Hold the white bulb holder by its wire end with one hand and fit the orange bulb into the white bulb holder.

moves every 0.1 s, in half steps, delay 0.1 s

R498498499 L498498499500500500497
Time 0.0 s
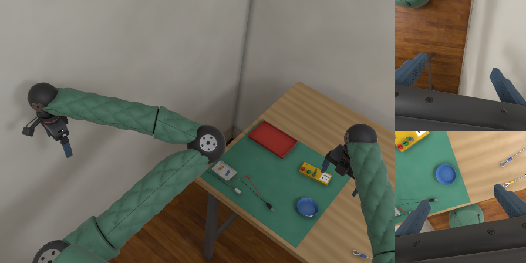C548 R623775442500600500567500426110e613737317 L392768471500600500433500574110e511735446

R494498500 L499492496499498502500
R489502503500500500492 L500484492498498509490
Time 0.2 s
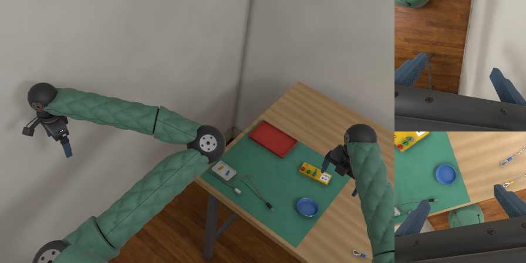C548 R623776442500600500567500426110e613738317 L392767471499600500433500574107e511735446

R476506511500502500500 L500468487497494518500
R464514519498502501483 L499452482494490527493
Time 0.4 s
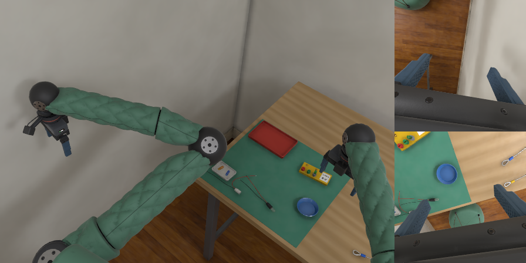C548 R621776444500600500566500425102e612738318 L392764470493600499432496573100e513738445

R452520527499502502500 L499444477491488532500
R443524534499504502492e489514547 L499442477490486535492
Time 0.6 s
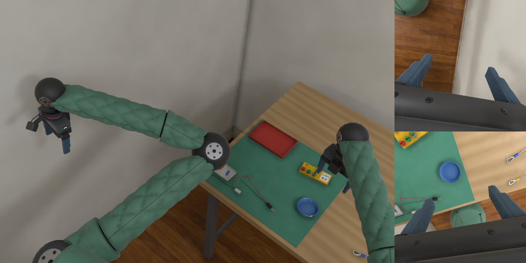C548 R616779447499600499566500425093e612739321 L392758468482598495429490570093e516743444

R440524535499504502500e486510550 L500442479490486535500
R434524537499504502492 L500440479490486535493
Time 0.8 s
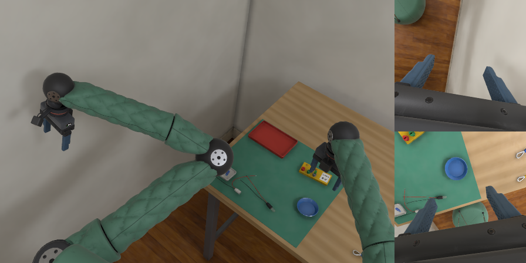C548 R610782451498600498565500424085e610739325 L393752465469595490427483567085e519749443

R435526534499504502500 L500442479490486535500e520570496
R439524533499504502491 L502444480490486535491e520570496
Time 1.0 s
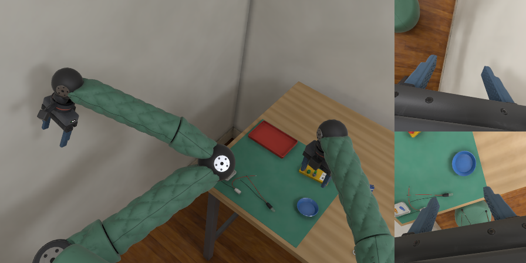C548 R603785455497600498563500423077e609740329 L393746463458590485426476563078e520755443

R439524533499504502500 L505442482490488535500
R438526536499504502492 L507442481490490536491
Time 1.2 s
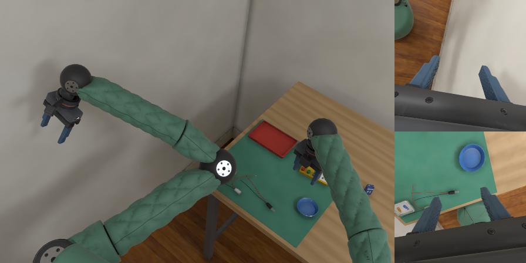C548 R596788458496600497562500422068e608741334 L394740462448583480427469561069e522761444

R438528536e479520556 L507444481490490536500
R438526536499502502491e477516555 L507444481488492535491e492600530
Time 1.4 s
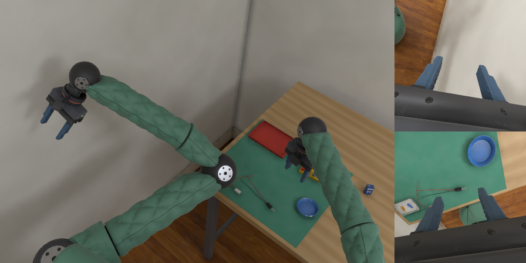C548 R590791462496600496561500421060e606742338 L395734460438574475430462560060e522768444

R439524533499504502500 L506444479488492535500e481608541
R438526536499504502492 L508444479486490536491
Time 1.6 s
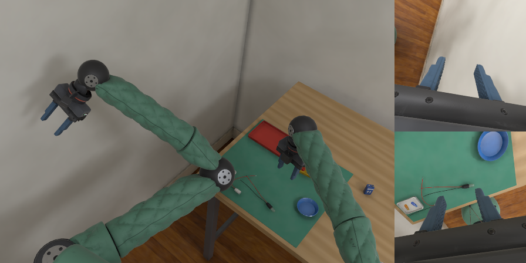C548 R583794466495600496560500420051e604742343 L396728458430565470433455560051e520777449

R438528536499504502500 L510442476483490534500
R439526533499504502492e475522556 L513442473485488532492
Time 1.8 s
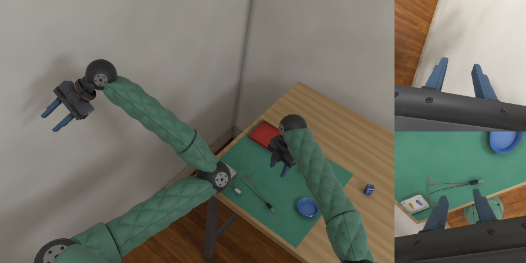C548 R577797470494600495559500419043e601744348 L397723456424554464437451560042e519783451

R437528534499504502500e473522556 L515442468485486534500
R441526533499504502495e473524554 L517446468485484532496
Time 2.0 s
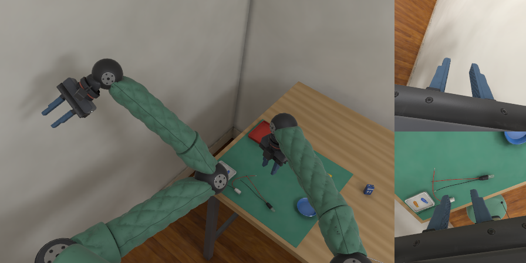C548 R570801474493600494558500418035e599745353 L399716453420542458440446560034e517789453

R439530533499504502500e471528555 L521446464485482532500
R441530533499504502500e470530553 L524446463484480530500
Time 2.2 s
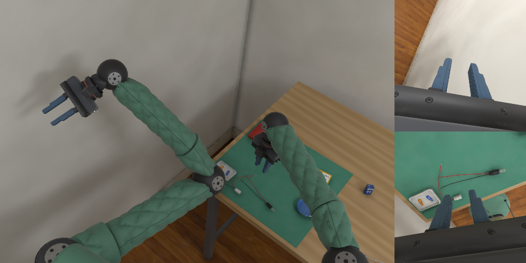C548 R564804478492599494557499418030e596747358 L401711450418530451443443559030e515794456

R441528533e468530554 L528448460484478530500
R441528533501502502500e468532554 L530450460485476527500
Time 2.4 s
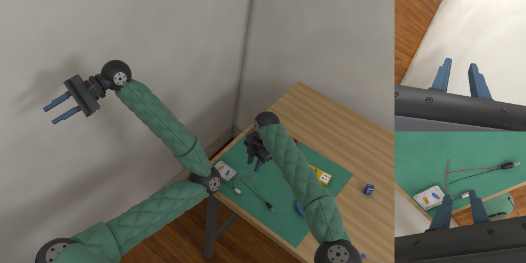C548 R557808482491599493556499417030e593749363 L404706446420518443445440558030e511800459

R441528533499504504500e466532552 L533452457487474525500
R441530533499504504497e464532553 L536454454487472525500
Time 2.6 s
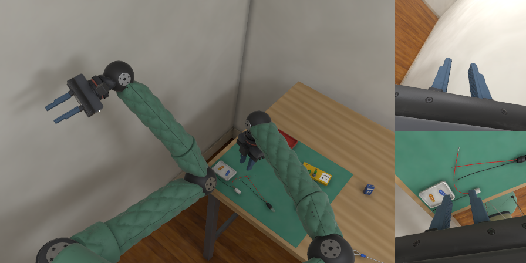C548 R551811486490599493555500416030e590750367 L407701442424508435445438556030e507804463

R441534533499504502500 L542458452489470524500
R443532532501504502497 L542460454490470522500
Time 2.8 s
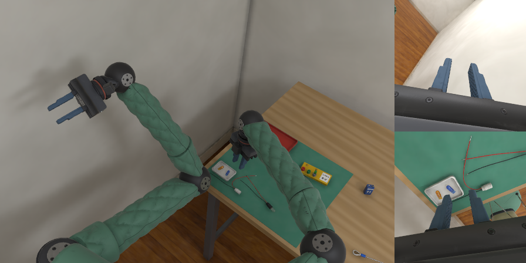C548 R545815490489599492554500416027e586753372 L412697437431499428445436553030e502808467

R446532529501504502500 L546464451492468521500
R453528525499502502500 L550466451494466521500e441542539
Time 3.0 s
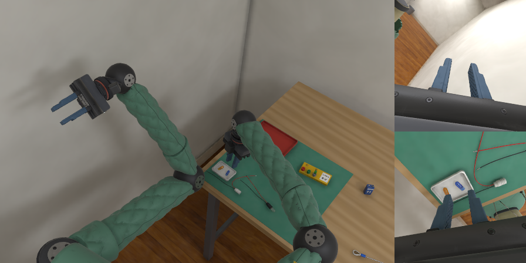C548 R539819493488599492552500415027e583756376 L417693433440491421445433549030e496812471

R466522519499502502500 L555472454493464519500
R478514511 L560478457495464518500
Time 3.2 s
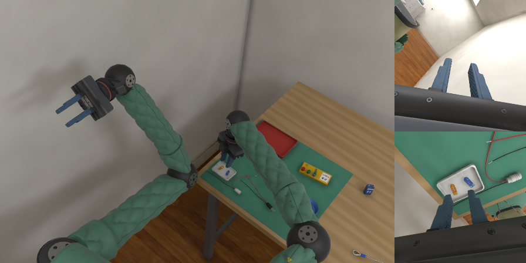C548 R535822496487599491552500414027e580758379 L422690428451485414443430544030e490814476

R489506503 L567490459495464518500
L573504465493466517500
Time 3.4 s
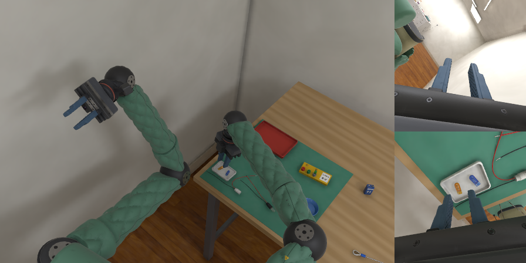C548 R533823497487599492552500414027e579759380 L430689424464481409443427538030e483818480

L581516469492464515500e434574516
L588526473494462514500e433576512
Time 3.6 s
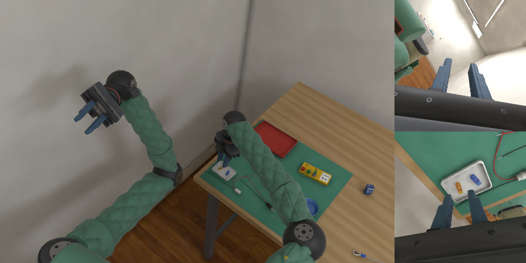C548 R533823497487599492552500414027e579759380 L438691421476476406443425533030e476824482

Re490506509 L589532477496462514500e430574509
R499496498 L588536482498462513500e429568507
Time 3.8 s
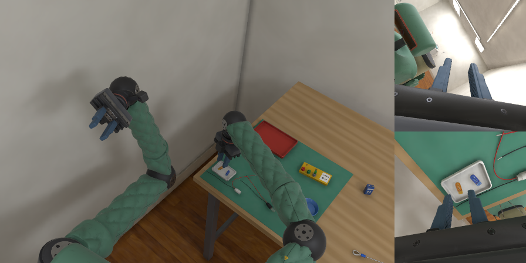C548 R533823497487599492552500414027e579758380 L448694419491473404443423527030e469830483

L592540485501462510500e427564508
L588544488503464510500e429558507
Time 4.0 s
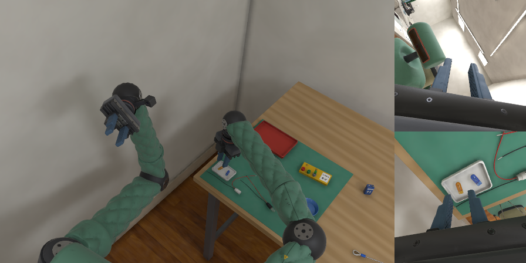C548 R533823497487599492552500414027e579758380 L457699418505473404443421519030e462836485

L577540491504468507500e439548504
L552526493504478505500e458534500
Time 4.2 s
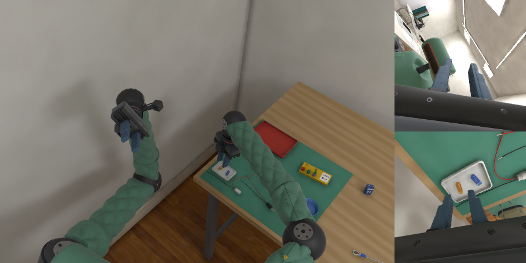C548 R533823497487599492552500414027e579758380 L466703418517474405443419512030e456840486

L529514493503486503500e474524497
L511504495
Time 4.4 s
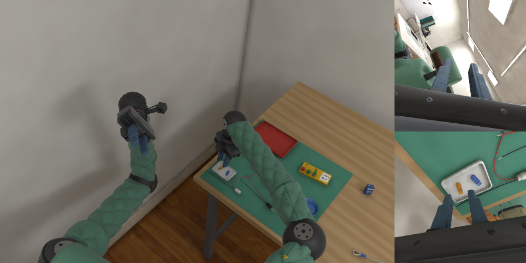C548 R533823497487599492552500414027e579758380 L470705417522475406444418508030e453841486

hold
hold
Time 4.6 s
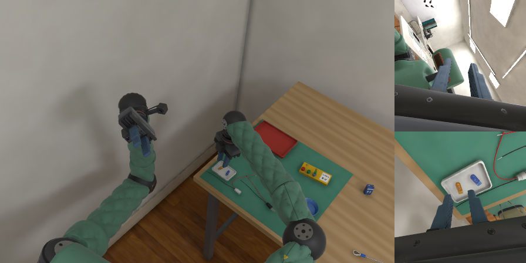C548 R533823497487599492552500414027e579758380 L470706417523476406444418508030e453841486

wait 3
R500494494 L498494494
R500492494 L500494492
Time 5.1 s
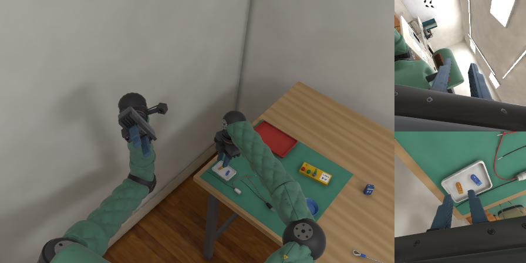C548 R533823497487599492552500414027e579758380 L470706417523476406444418508030e452841486

hold
hold
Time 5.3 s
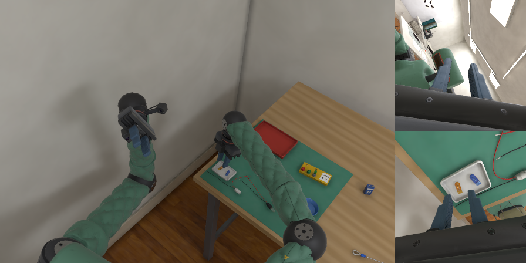C548 R533822496487599492552500414027e579758380 L470705417523476406444418508030e452840486

hold
R500510500500498500495
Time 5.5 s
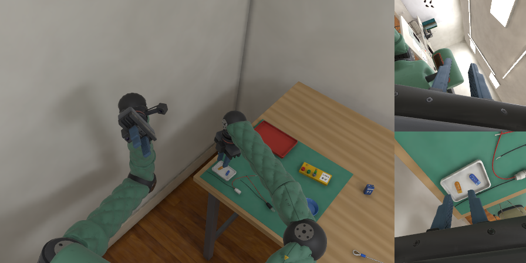C548 R533822496487599492552500414027e579758380 L470705417523476406444418508030e453840486

R503522503500494500490
R504530505500492500500
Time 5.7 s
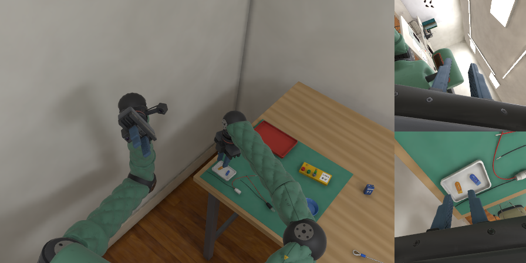C548 R533824497487599491553500415019e579759381 L470705417523476406444418508030e452840486

R505530503500494500500
R502526499 L499496496
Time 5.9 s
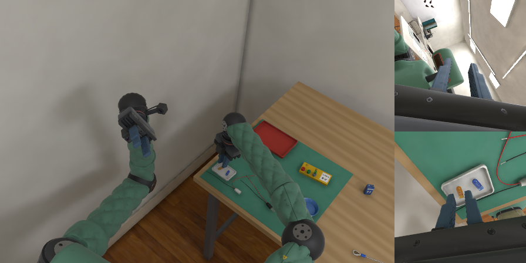C548 R534828498487599491555500417017e579762382 L470705417523476406444418508030e453840486

R501518498502498499500 L499496496
hold
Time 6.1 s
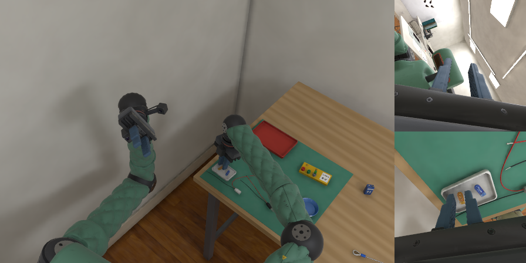C548 R534831498487599491556500417017e579763382 L470705417523476406444418508030e452840486

R499500496
hold
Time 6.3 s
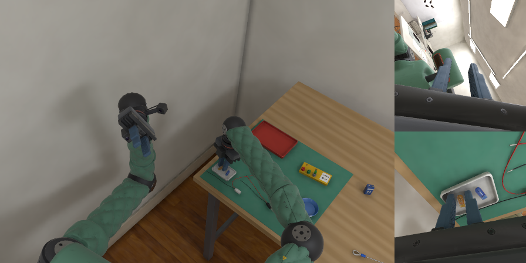C548 R534831498487599491556500417017e579763382 L470705417523476406444418508030e452840486

hold
R501496498500500500497
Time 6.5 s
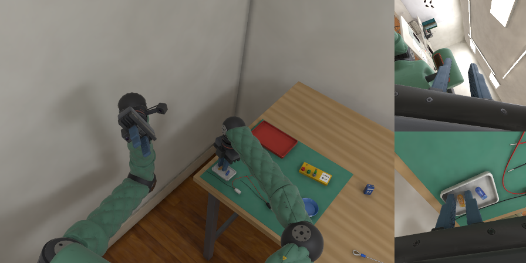C548 R534832498487599491556500417017e579764382 L470705417523476406444418508030e452840486

hold
R499496498500500500497
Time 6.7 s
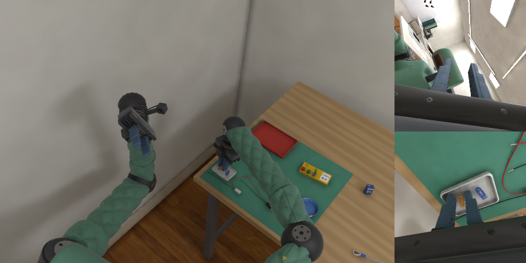C548 R534831498487599491556500417014e579764382 L470705417523476406444418508030e452840486

hold
R499496496500500500497
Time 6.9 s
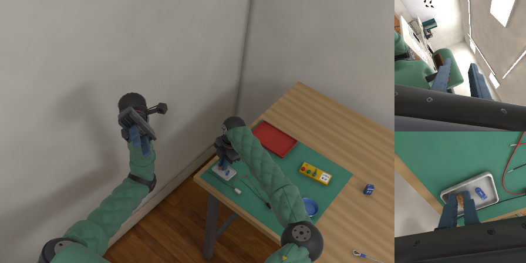C548 R534831498487599491556500417012e579764382 L470705417523476406444418508030e452840486

hold
hold
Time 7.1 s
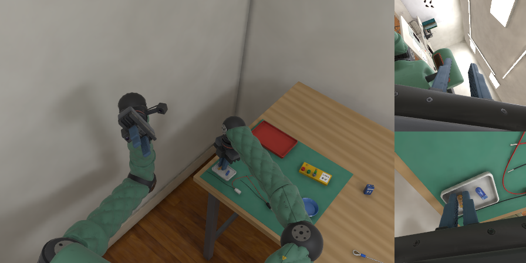C548 R534831498487599491556500417009e579764382 L470705417523476406444418508030e452840486

hold
R499484498500502500495 L511506497502494501500
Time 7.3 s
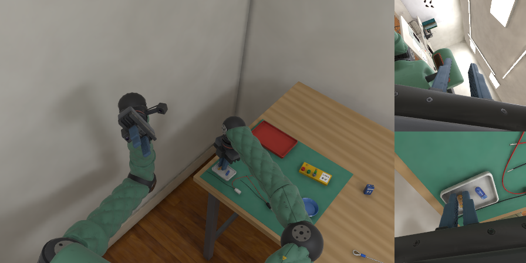C548 R534831498487599491556500417009e579764382 L470705417523476406444418508030e452840486

R501472496500504500495e490492507 L529516500505488503496
R507468488500514500500 L551530501507480502500
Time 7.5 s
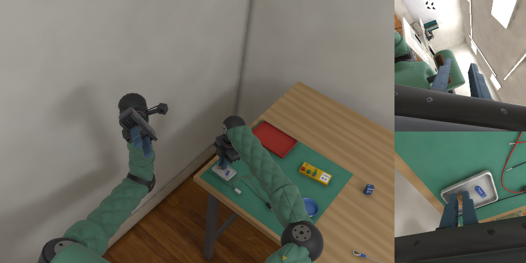C548 R534829497487599491555500416009e579762381 L473707417527478406444417504030e450841487

R514468477500524500500 L568544504509472503500
R520472469500532500500 L579554505514468504500e449534499
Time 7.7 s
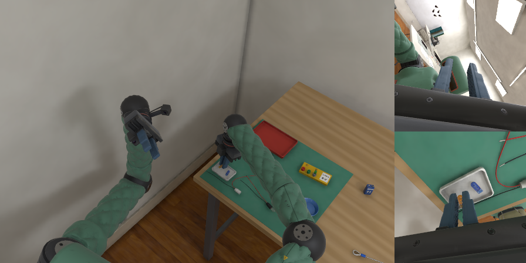C548 R536826495487599492547500412009e581759379 L480712418536481409445417496026e445843487

R521476464500536500500 L580560509518468503500
R526480461500536500500 L581566513521470502500
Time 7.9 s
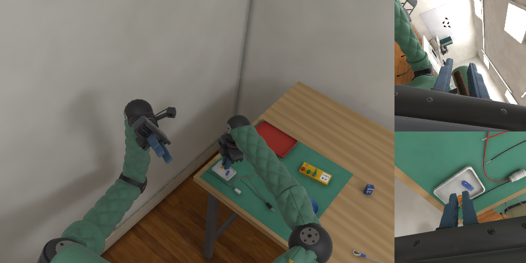C548 R538824492486599494535500406009e585757374 L489719419547486413447417484026e441846487

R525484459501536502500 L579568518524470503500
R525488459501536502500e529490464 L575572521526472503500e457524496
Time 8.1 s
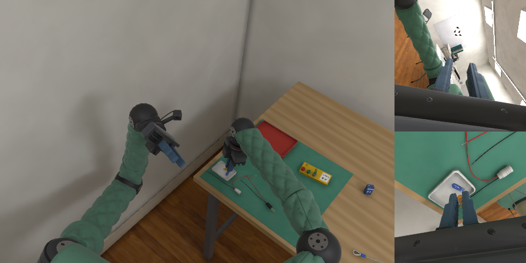C548 R541822488485599496522500403009e589755370 L497726422556494417450418472026e435847488

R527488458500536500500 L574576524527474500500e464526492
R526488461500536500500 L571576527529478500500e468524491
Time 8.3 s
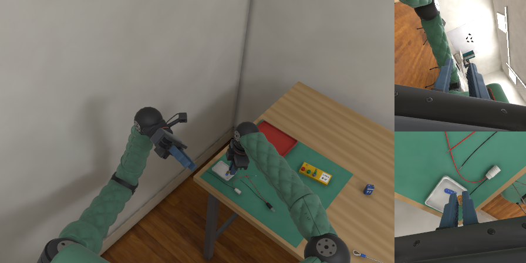C548 R544821484484599499509500400009e592752365 L505734424563502423453421460026e432849487

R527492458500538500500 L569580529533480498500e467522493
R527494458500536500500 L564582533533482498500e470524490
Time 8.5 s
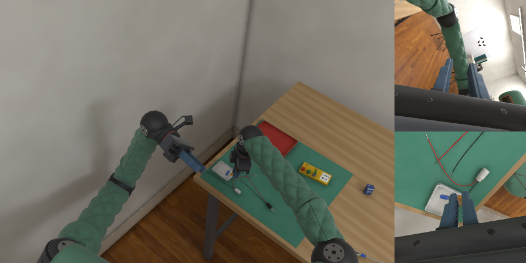C548 R546821480484599501495500400009e595750360 L513743428569510428456427448026e429851487

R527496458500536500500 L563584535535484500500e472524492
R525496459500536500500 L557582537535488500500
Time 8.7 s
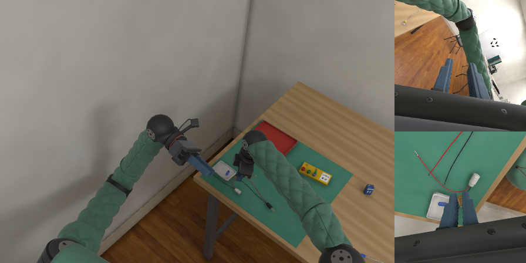C548 R550821475485599503481500402009e598748355 L520753432573518434459434437026e426853486

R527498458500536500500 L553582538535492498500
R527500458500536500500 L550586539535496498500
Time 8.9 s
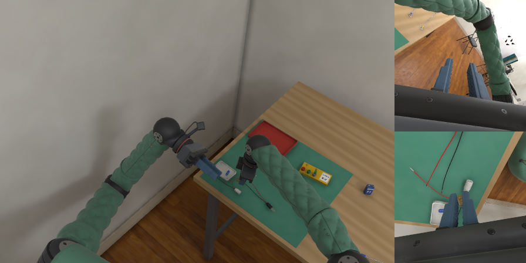C548 R552821471485599505468500405009e601747350 L526762436575526439460443428026e424855486

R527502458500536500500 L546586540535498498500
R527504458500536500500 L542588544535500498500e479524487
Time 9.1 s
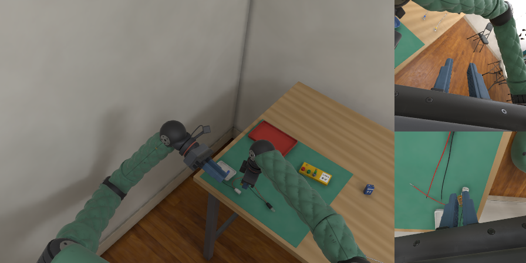C548 R555821467486599507455500410009e604745345 L531771441575533443460453421026e421856485

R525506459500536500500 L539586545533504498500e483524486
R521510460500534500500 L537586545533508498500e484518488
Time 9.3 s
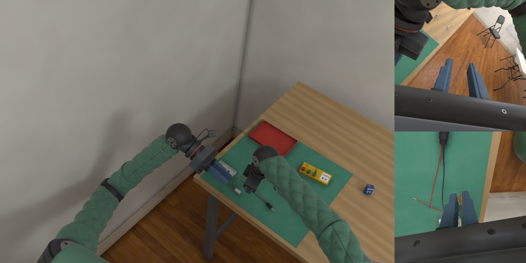C548 R558822463487599509444500417009e606744340 L535781446575539446459464417026e419859483

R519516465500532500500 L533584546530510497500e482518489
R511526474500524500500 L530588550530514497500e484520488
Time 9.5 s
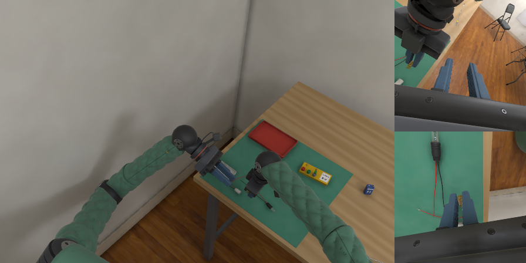C548 R560824459488599510434500425009e607743336 L539791451573544448455474415026e417861482

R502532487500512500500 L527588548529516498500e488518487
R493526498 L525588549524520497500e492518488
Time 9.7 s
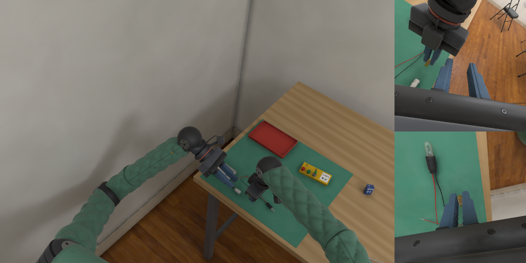C548 R561828457489599511430500428009e608744335 L542801457570549448449484415026e415862481

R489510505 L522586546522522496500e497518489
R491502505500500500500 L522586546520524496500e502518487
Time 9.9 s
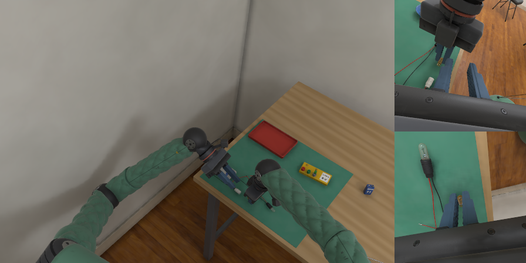C548 R560830458489599511430500428009e608745337 L544810462567552446442491419026e414864480

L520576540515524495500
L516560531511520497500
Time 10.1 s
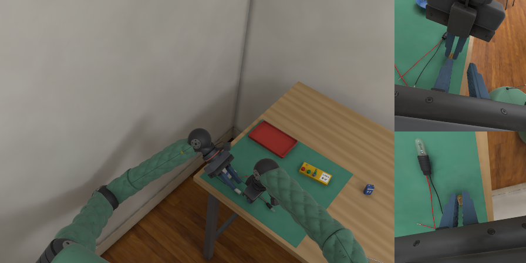C548 R559830459489599511430500429009e607744337 L547819467563553443435496424026e414865479

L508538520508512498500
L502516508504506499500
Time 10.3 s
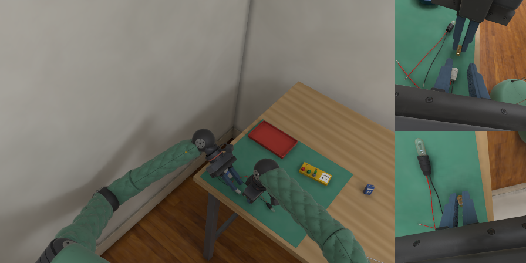C548 R559830459489599511430500429009e607744337 L548824469560554442431499428026e415866478

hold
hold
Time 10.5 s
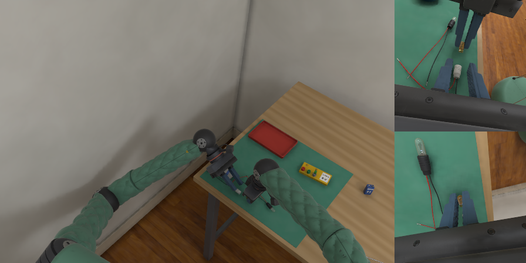C548 R559830459489599511430500428009e607744337 L548825470560554441430500429026e414866478

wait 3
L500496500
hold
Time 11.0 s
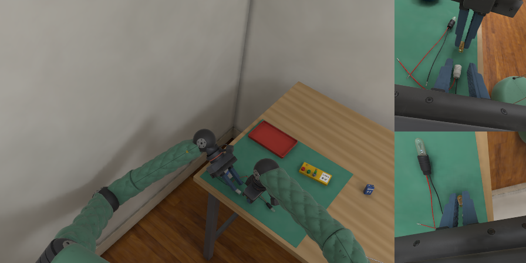C548 R559830459489599511430500428009e607744337 L548825470560555441430500428026e415866478

hold
hold
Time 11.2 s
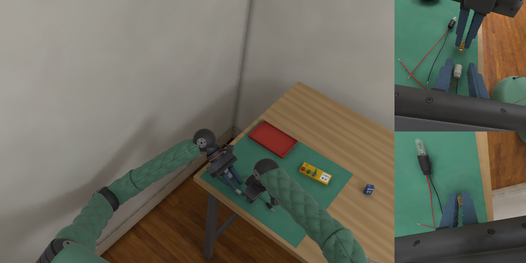C548 R559830459489599511430500429009e607744337 L548824470560555441430500428026e415866478

R496498501502500501500 L501504496500500500496
R493500504506502505500 L503514495500502500495
R488502510509502508500 L503518495
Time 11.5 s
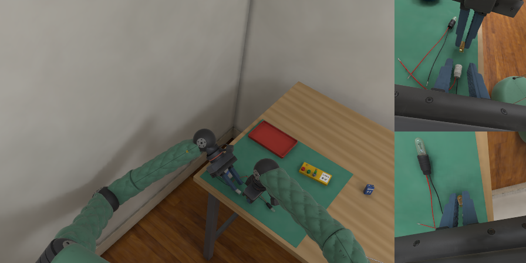C548 R559830459488599512430500429009e608745337 L548826470560555441430500429022e414867478

R485504513509500510500 L501516496
R486504510509500508500 L499514498
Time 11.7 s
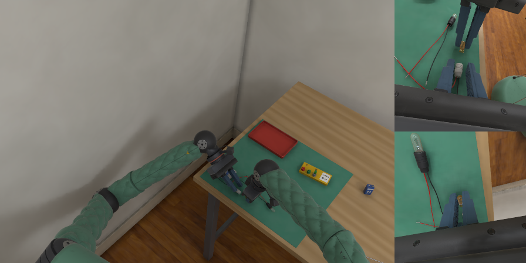C548 R557831461485598515430500429009e609748337 L548828470559554441430500429021e414867477

R491502505506500505500 L499512498
R494498502503500503500
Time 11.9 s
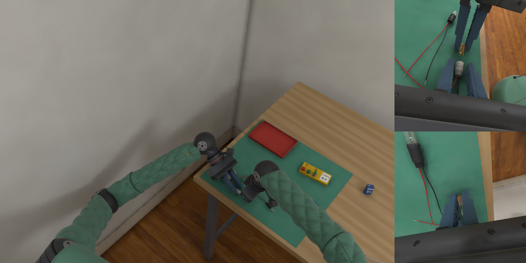C548 R556831462483597517429500429009e609749337 L548830470559554441430499429021e413868477

hold
hold
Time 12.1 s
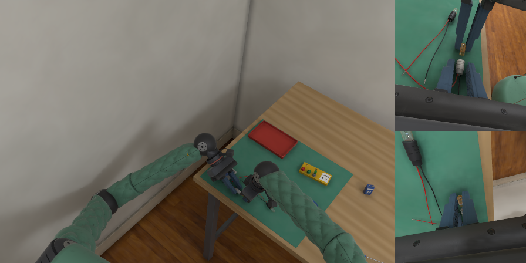C548 R556831462482597518430500429009e609749337 L548830470559554441430500429021e413868477

L499496498500500500479
hold
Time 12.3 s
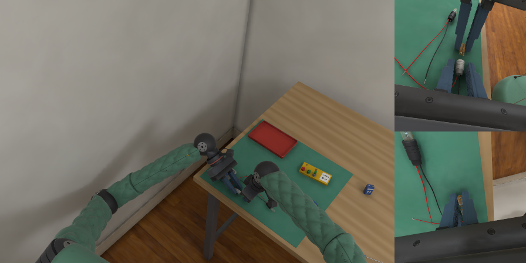C548 R556831462482597518430500429009e609750337 L548830470559554441430499429021e413868477

hold
hold
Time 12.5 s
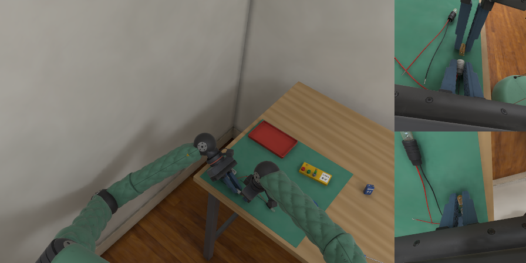C548 R556832462482597518430500429009e609750337 L548830470559554441430499429013e413868477

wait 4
L501494498
hold
hold
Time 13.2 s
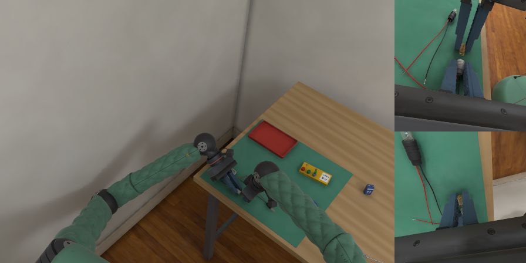C548 R556832462482597518430500429009e609750337 L548830470559554441430499429013e413868477

hold
R496498501
R492498507e490504522
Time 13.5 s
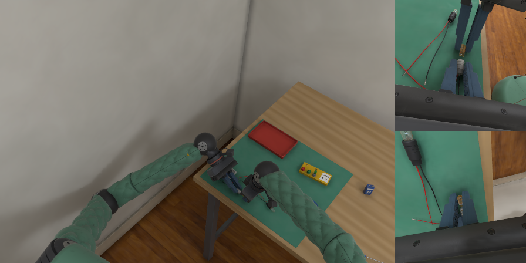C548 R556832462482597518430500429009e609750337 L548830470559554441430499429013e413868477

R490498507499500498500e489504524
R491498505e492508521
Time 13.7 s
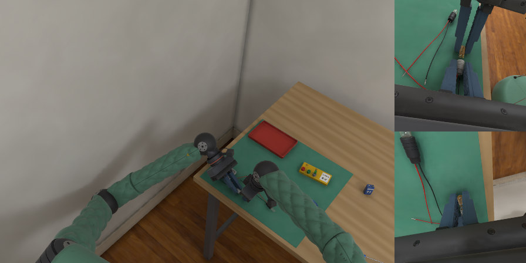C548 R555832463482597518430500429009e608749339 L548830470559554441430499429013e413868477

R495498504
R495496504 L499496496
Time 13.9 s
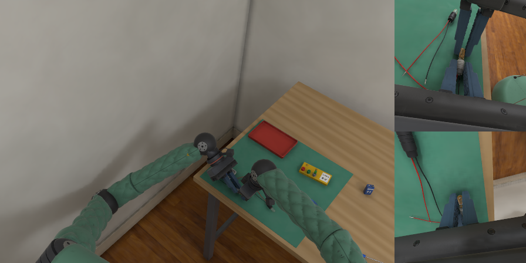C548 R554832464482597517430500429009e608748339 L548830470559555441430499429013e413868477

R493498504
R493498504
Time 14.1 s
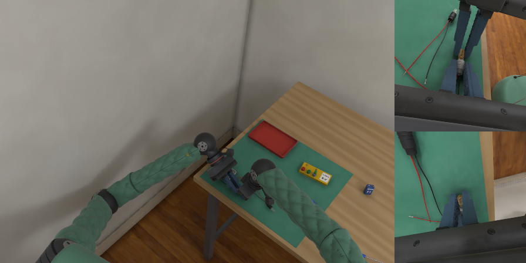C548 R553832465483597517430500429009e607748340 L548830470559555441430499429013e413868477

L503496495499500498500
hold
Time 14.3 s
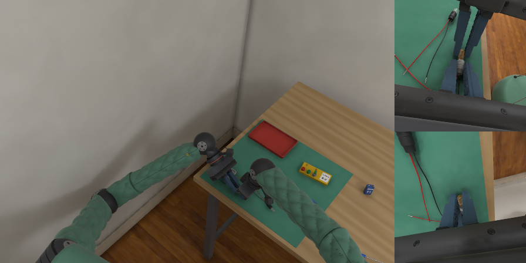C548 R553832465483597517430500429009e607748340 L548830470559555441430499429013e413868477

hold
R493498504
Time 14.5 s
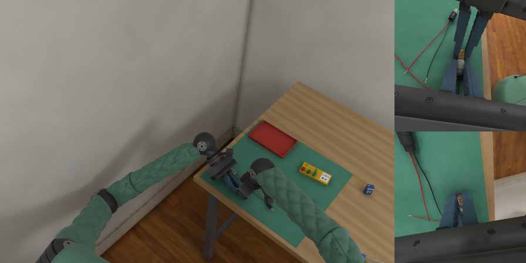C548 R553832465483597517430500429009e607748340 L548830470560555441430500429013e413868477

R490498507 L502496493
R486498508
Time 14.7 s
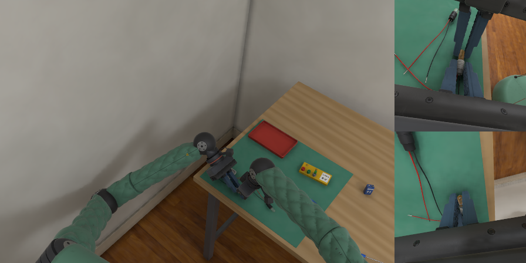C548 R553832465483597517430500429009e607748341 L548830470559555441430500429013e413868477

R486498508
R486498510
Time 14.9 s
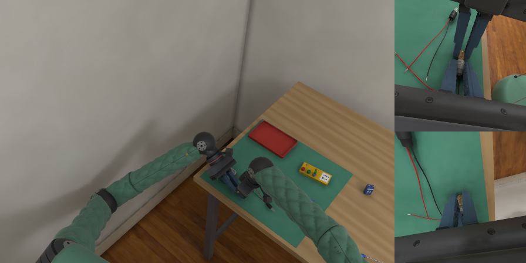C548 R552832466483597517429500429009e606748342 L547830471559555441430500429013e413868477

R490498507
R490498507
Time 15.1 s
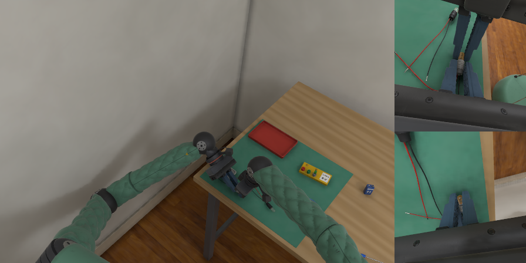C548 R551832467483597517430500429009e606748343 L547830471559555442430500429013e412868477

hold
hold
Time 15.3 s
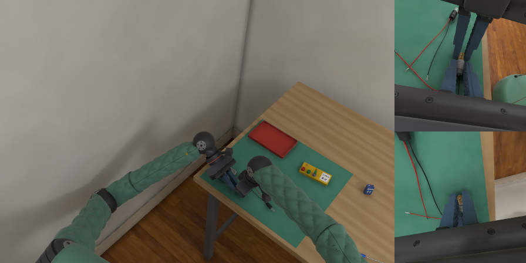C548 R551832467483597516430500429009e606748343 L547830471559555442430500429013e412867478

hold
R496498499
R502498493
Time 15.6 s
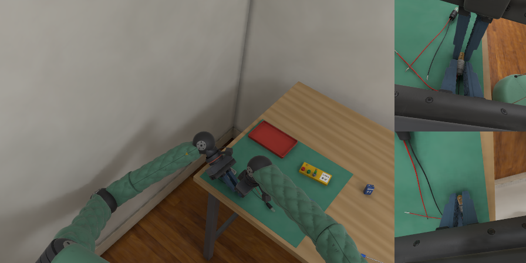C548 R551832467483597517430500429009e606748343 L547830471559555442430500429013e412868477

R505498490
R507498489
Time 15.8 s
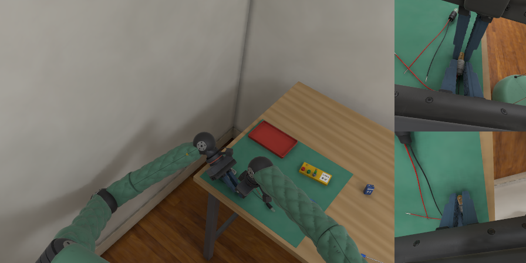C548 R552832466483597517430500429009e607749341 L548830470560555441430500429013e413868477

R506498492
hold
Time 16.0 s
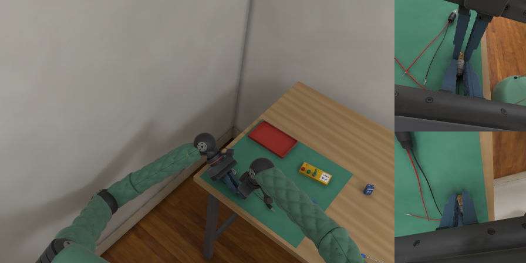C548 R553832465482597518430500429009e607749340 L548830469560554441430500429013e413868477

hold
R501498498500500500517
hold
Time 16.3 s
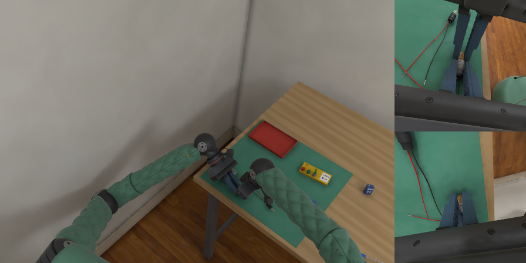C548 R553832465482597518430500429009e607749340 L548830469560554441430500429013e413868477

hold
R501496496
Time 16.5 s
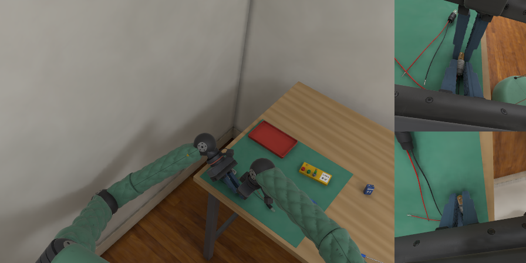C548 R553832465482597518430500429026e607750340 L548830470560554441430500429013e413868477

hold
L499498498
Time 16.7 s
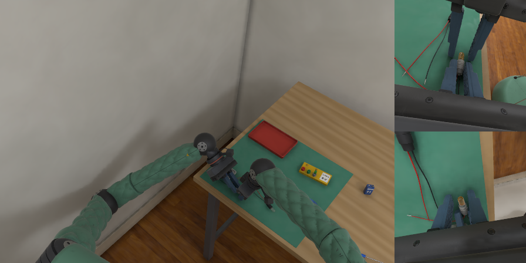C548 R553832465482597518430500429026e607749340 L548830470560554441430500429013e413868477

L499500498500500500517
hold
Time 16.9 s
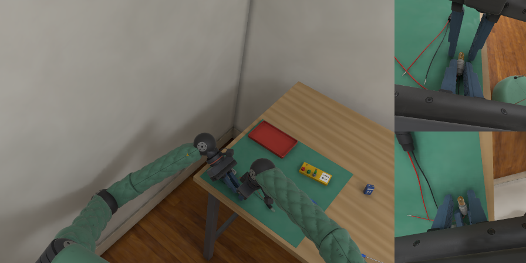C548 R553832465482597518430500429026e607749340 L548830470560554441430500429016e413868477

hold
hold
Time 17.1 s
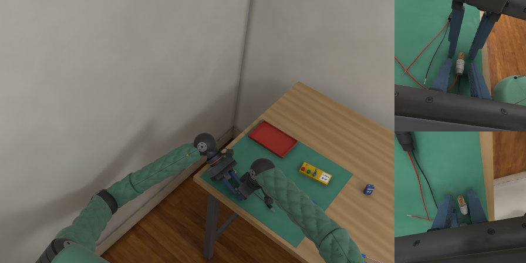C548 R553832465482597518430500429026e607749340 L548830470560554441430500429030e413868477

R501496498
R506486492 L501488498
R514474483e503496491 L501476498
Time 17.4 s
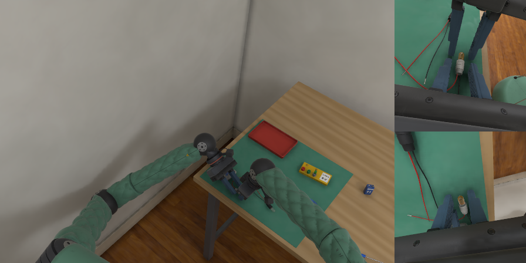C548 R553831465482597518430500429026e608749339 L548830470560554441430500429030e413868477

R525458472e509488474 L501460498
R535444462e514486462 L501446498
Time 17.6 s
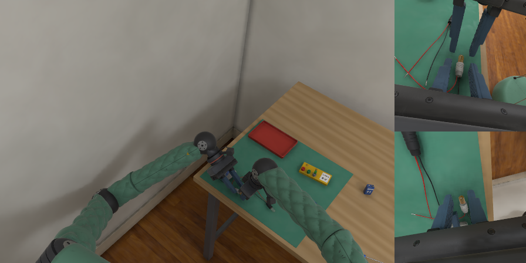C548 R556827462482597518430500429026e609746336 L548826470560554441430500429030e415867478

R541434456e516486456 L502434499
R543434456e513484454 L502430501
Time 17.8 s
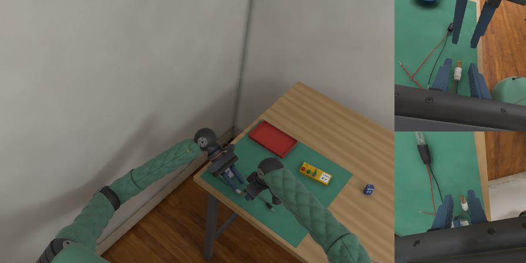C548 R560821458482597518430500429026e610744330 L549820470560554441430500429030e417864480

R531448465e509492468 L502444501
R520468477 L502466499
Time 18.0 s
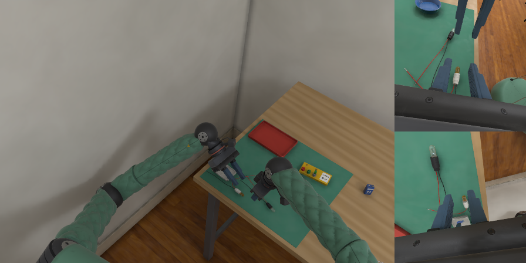C548 R564815454482597518430500429026e612741325 L549813470560554441430500429030e419861482

R509484489 L500484500
R503492495
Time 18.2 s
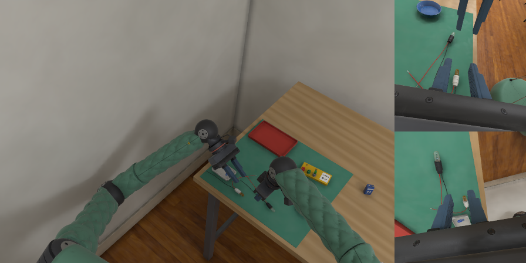C548 R565813453482597518430500429026e612741323 L549812471560554441430500429030e420860482

hold
R499496496
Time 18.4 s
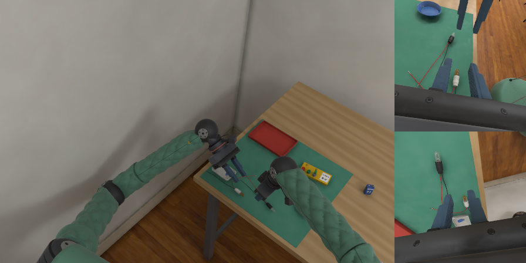C548 R565813453482597518430500429026e612741323 L549812471560554441430500429030e420860483

hold
hold
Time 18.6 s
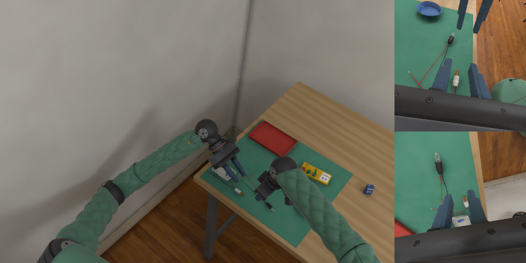C548 R565813453482597518430500429026e612741323 L549812470560554441430500429030e420860483

hold
L499496498
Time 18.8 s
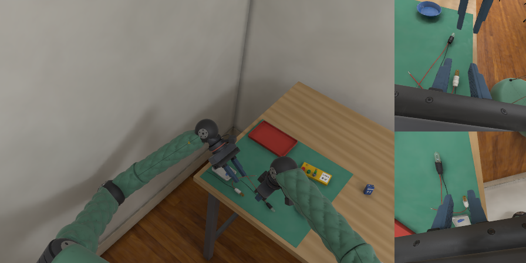C548 R565813453482597518430500429026e612741323 L549812470560554441430500429030e420860483

hold
hold
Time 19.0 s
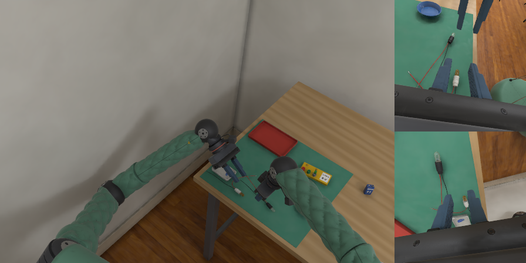C548 R565813453482597518430500429026e612741323 L549812471560554441430500429030e420860483

hold
hold
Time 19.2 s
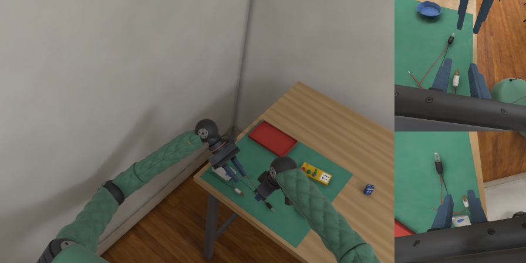C548 R565813453482597518430500429026e612741323 L549812471560554441430500429030e420860483

R499498498
done
